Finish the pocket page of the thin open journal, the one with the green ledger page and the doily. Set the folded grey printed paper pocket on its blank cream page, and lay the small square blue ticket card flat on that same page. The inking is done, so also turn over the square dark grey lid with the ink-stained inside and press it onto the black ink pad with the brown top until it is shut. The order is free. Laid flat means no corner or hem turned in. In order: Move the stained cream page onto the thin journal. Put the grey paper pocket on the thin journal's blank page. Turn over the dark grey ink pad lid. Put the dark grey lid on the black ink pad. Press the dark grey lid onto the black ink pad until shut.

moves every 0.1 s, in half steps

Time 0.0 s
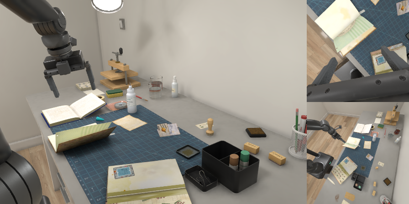C520 R429558446509597523598487513110e406458343

hold
R499502498497480493500
R500506494494446479500
R502510488489424472500
R503512486486418471495
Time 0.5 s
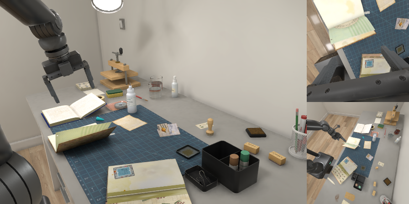C520 R429559445514596522582476552110e409458343

R507516484486418469500
R508518482484420470491
R511520478482420471500
R513522478480420471491
R514522477480420471500
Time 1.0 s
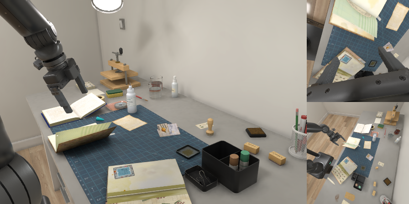C520 R431565439524595522517474595097e414456342

R516522476477420470496e507498495
R520522475475422469500
R520522475473422470496
R522522474471422471500
R523522476469424471496
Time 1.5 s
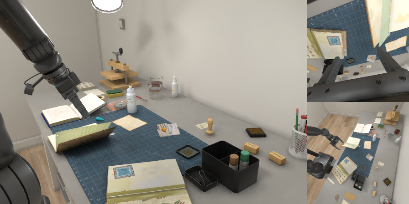C520 R436571433534592521444502583086e416456341

R525522475467424472500
R525522477467424472497
R525522477465424473500e493502505
R525524477463426472500
R528522478463426472500
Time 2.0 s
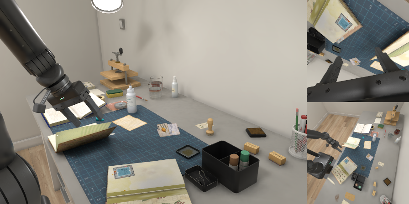C520 R443577427544588520411539522082e416456342

R529522480461426473500
R529522480458428471500
R529522480457430472497
R527524483455430473500
R527524483455430473500e478508522
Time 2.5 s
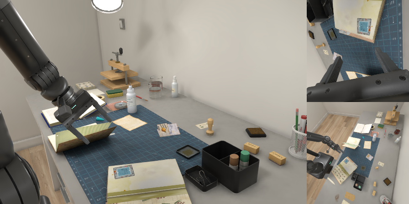C520 R451583422553583518433553448082e414457346

R528524484453430474500e475510523
R528526484451432474500
R528528484449434475500
R526530485449434475500
R528534484447434474500
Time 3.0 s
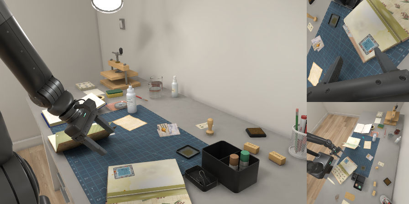C520 R458591418561578517492527404079e408461354

R529538486447436474500
R533546487458452480500e452536558
R538556487477474490500
R532546487490490497500
R514522492
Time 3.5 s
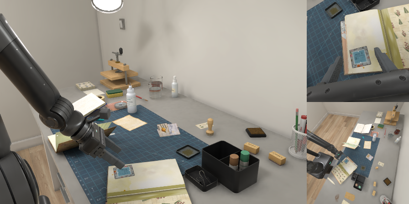C520 R466603414565575515523500403079e396471370

hold
R498500501502500499500
hold
hold
R503502501
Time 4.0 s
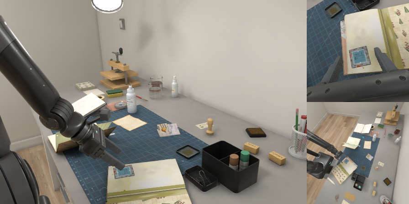C520 R466603414565574516523500403079e395471370

R507516501
R512532502501500502500
R512542502
R511540500
R506532500
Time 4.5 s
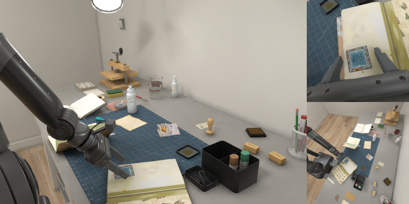C520 R468611415565575516523501403079e386481379

R502522499e471532520
R499510498e484518509
R499506498
hold
hold
R499506498498500501476
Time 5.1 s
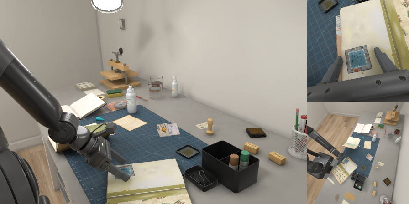C520 R469613415565574516523501403079e382485381

hold
hold
hold
R498506501
hold
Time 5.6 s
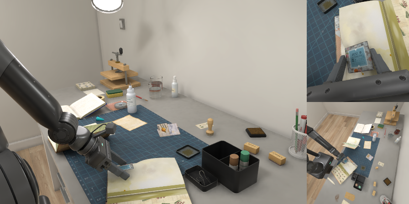C520 R469613414565574516523501403060e382485381

hold
hold
hold
R499496503
R499478503
R499462503
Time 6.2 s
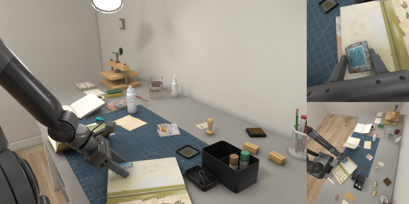C520 R468611415565574516523500403056e383483380

R500458500
R500468500
hold
hold
R498494501
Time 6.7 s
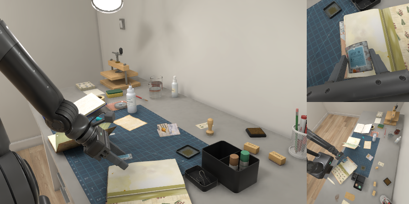C520 R468605415565575516523500403056e392475374

R486462512
R470428527500498500500e574436427
R448422549499496503500e568444428
R428436568499492503500
R413452580499488503500
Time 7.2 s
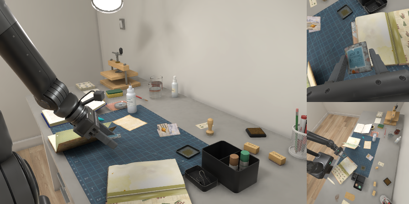C520 R458590424563575518526500404056e405463360

R407468585499486503500
R406480587497484503500
R406490589497484503500e468520528
R406500589499484503500e460528535
R404508588500484504500e458532540
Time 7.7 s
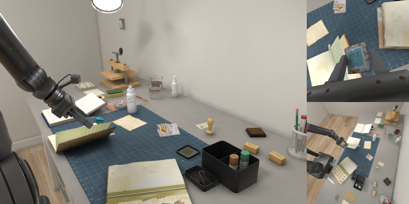C520 R434585448559577524539499408056e400467365

R408518587500484504500
R408526587499484503500
R409536586501484502500
R414548582501484502500
R421564572501488502500
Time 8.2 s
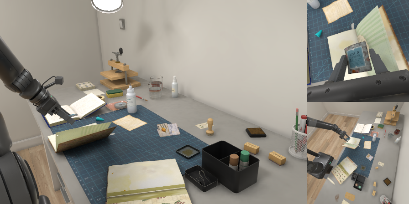C520 R410593470553579531552499414056e389479379

R431578564501492502500e450574559
R453586545
R475582525
R491558510
R496532501501498502516
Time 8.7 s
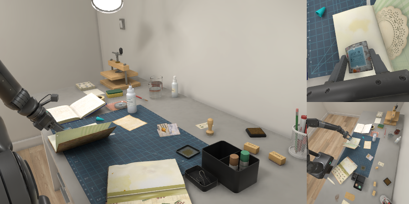C520 R399611481552579533554500416056e380496391

R500514500
hold
hold
hold
hold
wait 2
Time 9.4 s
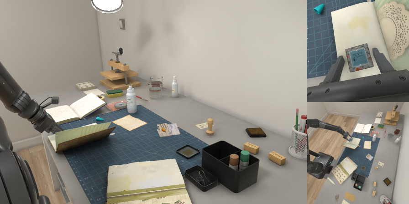C520 R399614481551579534555500417071e379496392

R512458502
R529418503499502498500
R558404505501506497500
R580416507501510497500e546454481
R601428511499514498500e548464491
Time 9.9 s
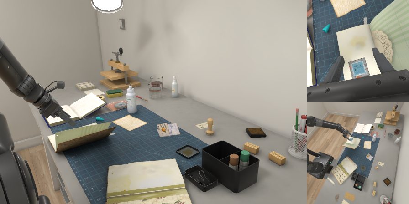C520 R410596482553578532552500415072e388486387

R610444512499514498504
R619460513501514497500
R623468511500514496507
R625478510500514496500
R626486512503514497510
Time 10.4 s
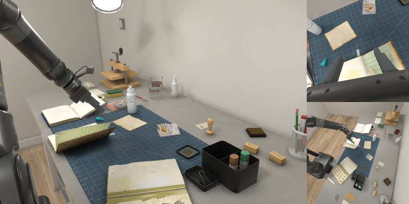C520 R438586484558577526542499409077e402482389

R626494512503514497500e536510526
R626500512500512496504e534516532
R626508512502512495500
R626514512503514497500
R623522511503514497500
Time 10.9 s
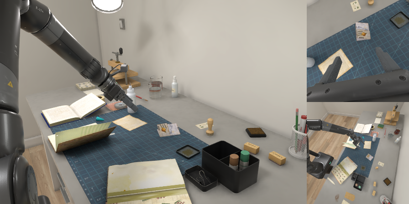C520 R475587487564575519529500404086e412486398

R620532510502512495500
R615546512502510495500
R606556512503510497500
R583566508501506497500
R556566506e518556540
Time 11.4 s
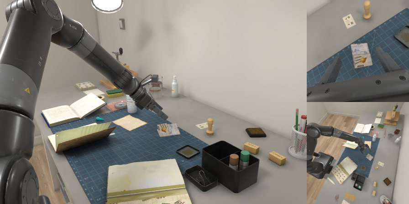C520 R503599490568572513519500402086e425499411

R527542504500500500500
R508514503
hold
R497500499
R499504498502500499497
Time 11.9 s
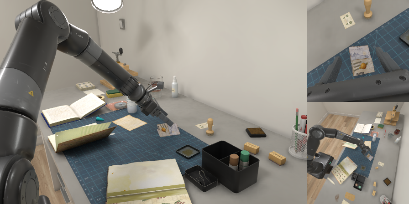C520 R507605490568572513519500402086e426503414

R498522501504498500500
R500544504505496502500
R500554504504496500500
R501552502
R498536501500500500495
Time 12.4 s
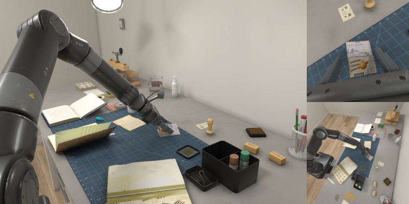C520 R507614491567572517522503402083e424510417

R501520497500500500484
R500506496
R500504496501500502486
R501504493501500502500
R500504494
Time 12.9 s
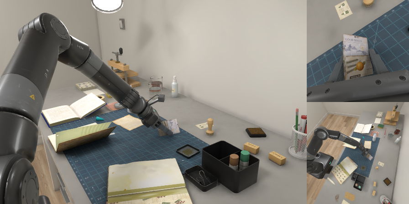C520 R507618490567572517522503402056e424511418

hold
R500500496
R500478496
R501450497
R500434500
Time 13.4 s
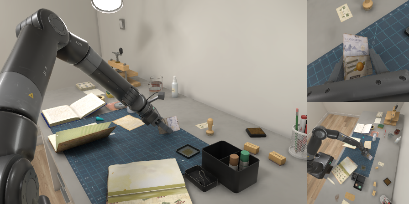C520 R507613489567572517522503402056e424507416

R500438500
R500460500
hold
hold
hold
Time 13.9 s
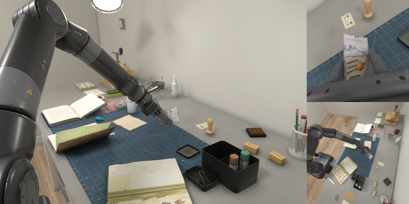C520 R507604489567572517522503402056e425501412

R483464500
R462432502
R431424504500494500500e465450460
R409440504498490501500
R390452505498488501500
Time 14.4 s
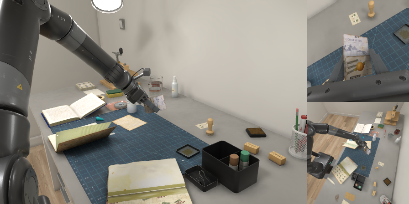C520 R494591490566572520526503403056e419492404

R387466504497486499500
R384478506497484499500
R383488504500484500500
R381496504500484500500
R379504505497482499500
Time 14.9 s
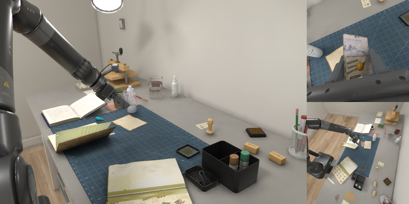C520 R463585491563572528539502408056e407485396

R382512506497484499500e446504483
R384520506499484498500
R386532505500484500500
R391544503500486500500
R402562503499488498500
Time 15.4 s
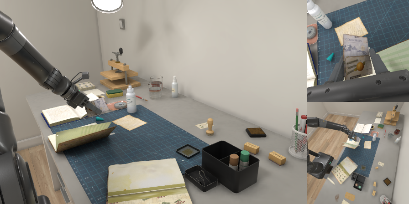C520 R430594493559572537553500415056e393489393

R415574504499492498500
R442580501
R470576499
R489554500
R497530499501498502526e485522506
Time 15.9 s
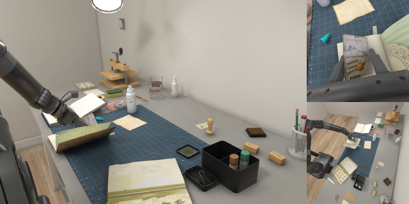C520 R419611494558572538555500416056e383501398

R500512500
R500504500500500500500
hold
hold
hold
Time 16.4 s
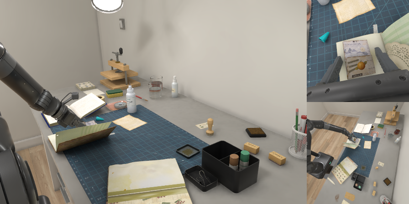C520 R419613494558572538555500417082e381503398

hold
hold
R521464515
R546428529
R569408533
R575410526501502504500
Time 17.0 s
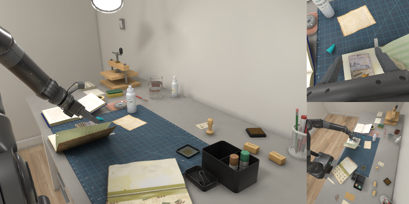C520 R427601498558572538555500417082e390496398

R590416514513518510500
R599424499527536519500
R604440486539550527500
R608452474548560535500e523468476
R606470464552566538500
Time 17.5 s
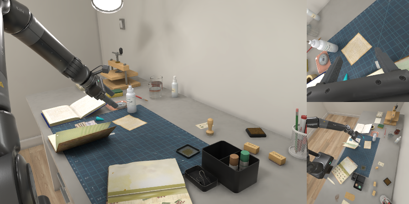C520 R454583497557573538521532408082e402485393

R600480458553568537503
R595492453552568538500
R591498448552568538500
R590506445549570536500
R585510442550570538504
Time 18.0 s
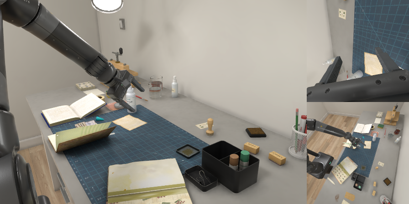C520 R478581484555574538452566442085e405481390

R584516441550568538500
R585520438549568536500
R582526437549570536500
R579528434550570538500
R577534433550570538500
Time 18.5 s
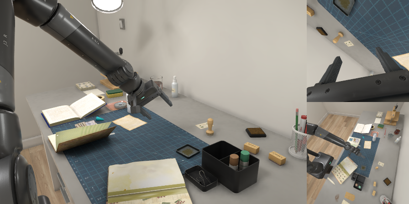C520 R500587467554575538416552516086e414479391

R576540431547570537500
R571548431547570537500
R565554431545566536500
R552562442535552529500
R539560457523534521500
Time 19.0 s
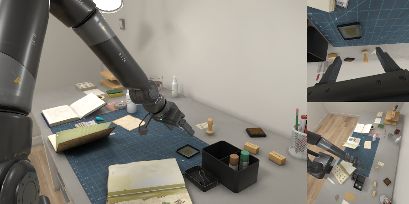C520 R518600450552576538435507576086e438477391

R521540477513516510500
hold
R498502501500500500500
hold
hold
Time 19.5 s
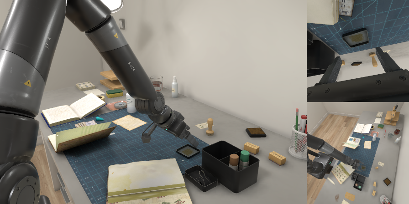C520 R520606447552576538441500581086e444478391

R500530504500494500497
R499558509503490501500
R500562506
R500546504
R499526503
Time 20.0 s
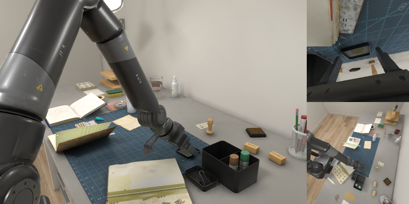C520 R520617448550576541437499578083e452485396

hold
hold
R500500500500500500460
R500500500500500500460
R500500500500500500460
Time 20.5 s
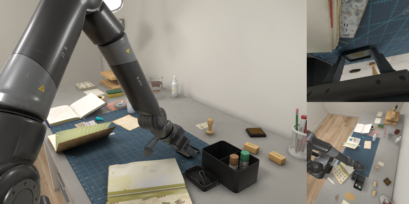C520 R521618448550576541438499578070e453486397

R500500500500500500460
R500500500500500500490
R500500500500500500490
R500500500500500500490
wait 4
R506464504
R514434507499496496500
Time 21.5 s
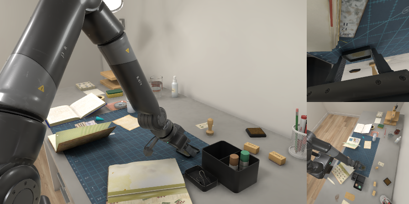C520 R521616449550576541437499578065e452484395

R522430511484476483500
R526448516470456467500
R526464517459444456500
R524474516453440452500
R520482513450438451500
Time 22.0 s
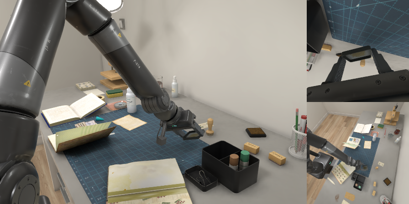C520 R527603452556572541419538544065e441482396

R520488512449440449500
R520492512448440450500
R520496512446442451500
R521498509444444451500
R519500510442446452500
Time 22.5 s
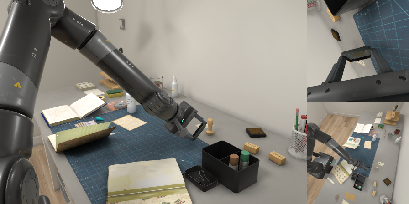C520 R532601455565565539441576472065e426494407

R519500510439446451500
R518504508439448451500
R520506507438450452500
R520506507436450454500
R519508505435452455500
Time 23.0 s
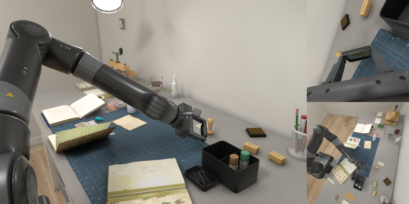C520 R538602457573558537499555416065e411517419

R519512503435454455500
R517518504437458456500
R514522503444464462500
R510516503467480477500
R504506500488494492500
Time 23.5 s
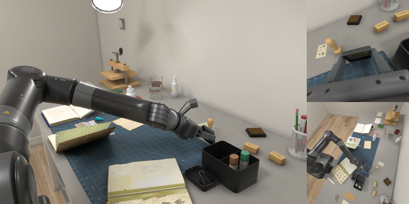C520 R541607458579551535539502408065e401546424

hold
hold
R491514495501500502508
R484528491500500504500
R473528487497500508500
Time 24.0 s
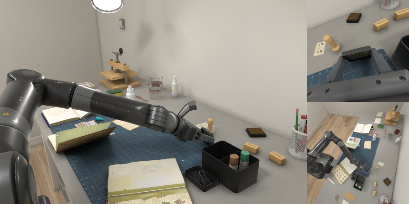C520 R540609457579551535540500408065e400547424

R466520486494500511500
R462526485491498516500
R467530487492500518516
R480522493494500513500
hold
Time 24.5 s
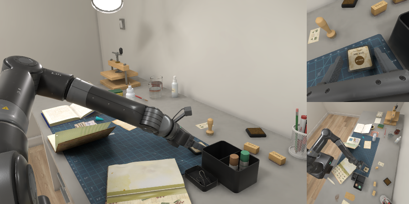C520 R532615454573561532540500408082e400537423

hold
hold
hold
R506514500495502515496
R510522503491504527460
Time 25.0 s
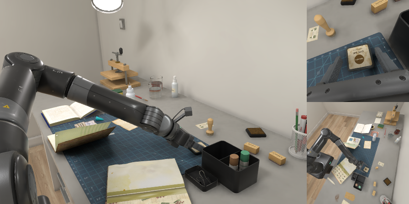C520 R532617454570565530540500408082e404532422

R508512503495502519460
R501502504499500507460
hold
R502498499501500502460
R500500500500500500460
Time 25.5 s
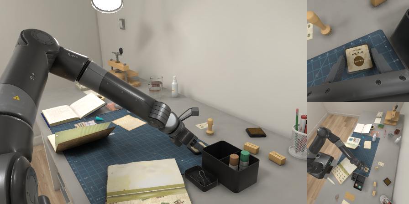C520 R534618455564571528539502408065e415520421

R500500500500500500490
R498500501500500500490
R499500498500500500490
hold
hold
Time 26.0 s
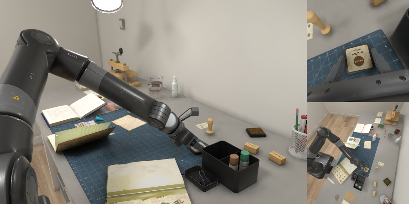C520 R533618454564571528539502408065e414520421

hold
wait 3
R515466511501504502500
R530440520499508503500
R538442526499510503500
R539462527500510500500
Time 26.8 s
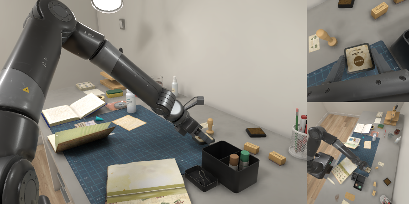C520 R540609458565572524533501406065e431502413

R540468529500512500500e630434444
R538472530501512502500e605464456
R548474535501516502500
R571478549500524500500
R593482560498530501500
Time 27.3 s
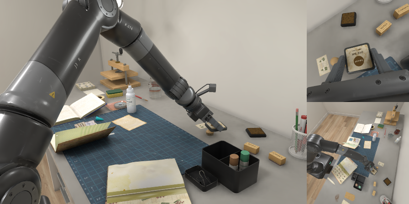C520 R555601468569572512517501401065e460495403

R601492565497532499500
R595504559499528498500
R579522548501520497500
R558526531501512497500
R527516515
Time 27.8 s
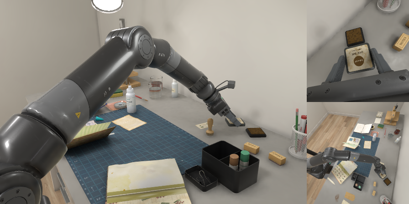C520 R576604480570572498497500400065e480519409

R506502504501500497500
hold
hold
R500500500
R504500500
R533504502
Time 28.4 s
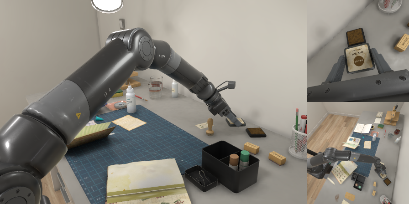C520 R576604480570571498497500400065e480520409

R567510501
R584522501
R583530503
R565536502502500499500
R543536500
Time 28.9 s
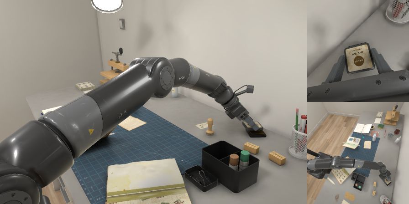C520 R595610480570571498497500400065e493539407

R520526501
R505518502500500500500
R501510502
R500510500500500500510
R500504500500500500508
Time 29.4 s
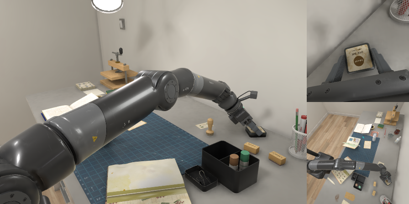C520 R597615481570571498497500400065e495546407

hold
hold
R499502498
hold
hold
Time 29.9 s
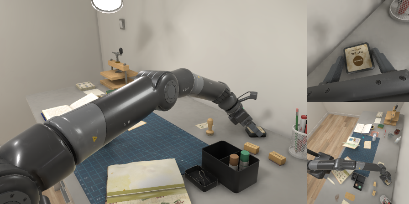C520 R597616480570571498497500400073e495546407

hold
R498484501
R498474501500500500467
R498478501
R500494500
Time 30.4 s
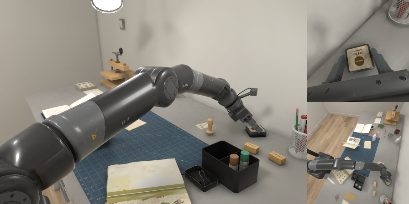C520 R597612481570571498497500400065e494544407

hold
hold
R500508500
R497516499
R497522499
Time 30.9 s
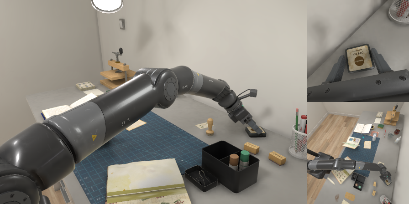C520 R597613481570571498497500400064e494545407

R496526500
R496534500
R496544500
R493552499
R493558499
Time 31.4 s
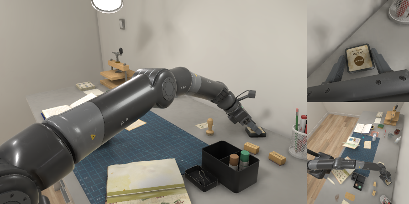C520 R597614481572569498496501400065e493545408

R493558499
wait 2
R493562499
hold
R495548498
R501504502500500500500
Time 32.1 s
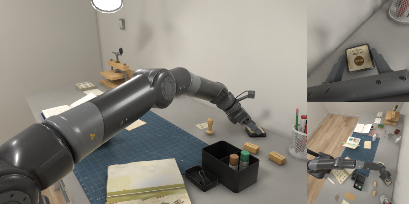C520 R597614481573568498496501400065e493545408

hold
R502504499
R503504497
hold
R500502500
R498492501
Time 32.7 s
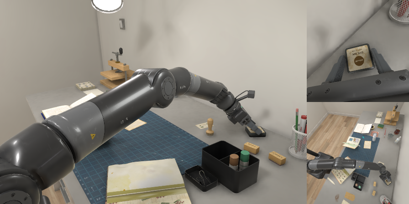C520 R597614481573568498496501400065e493545409

R496482506
R491478514
R488486518
R492494512
hold
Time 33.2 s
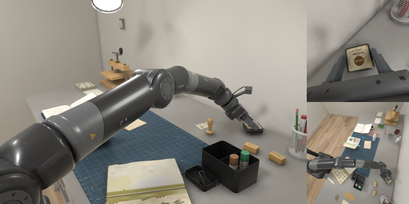C520 R595611484573568498496501400065e492546409

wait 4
R500496500
hold
hold
hold
R505504491
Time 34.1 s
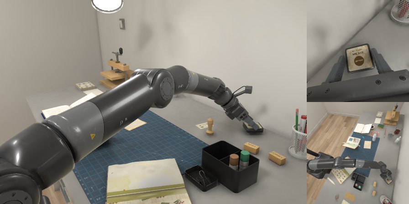C520 R595610484573568498496501400065e492545409

R513510484
R513518484
R509522490500500500515
R504514494
hold
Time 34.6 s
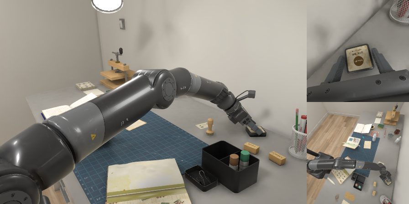C520 R597614481573568498496501400073e493546408

R499504498
hold
hold
R500494500
R494468500
R487440501
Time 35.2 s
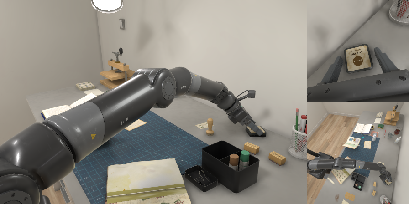C520 R597614481573568498496501400080e493544408

R475422503
R466420501499500503500
R456420503
R456430503498502505500
R468458502
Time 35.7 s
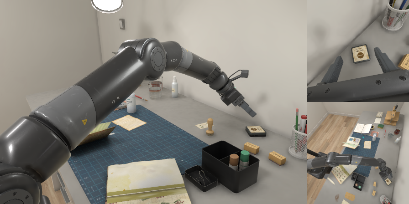C520 R588592482572569497496500400080e486525407

hold
hold
hold
hold
hold
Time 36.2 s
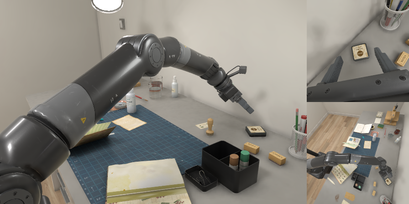C520 R586591482571570497496500400080e486523407

hold
hold
hold
hold
hold
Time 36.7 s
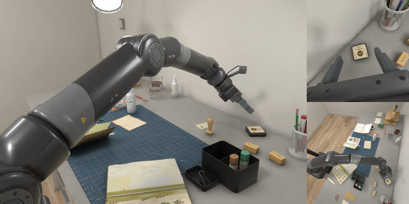C520 R586591482571570497495500400080e486523407

done
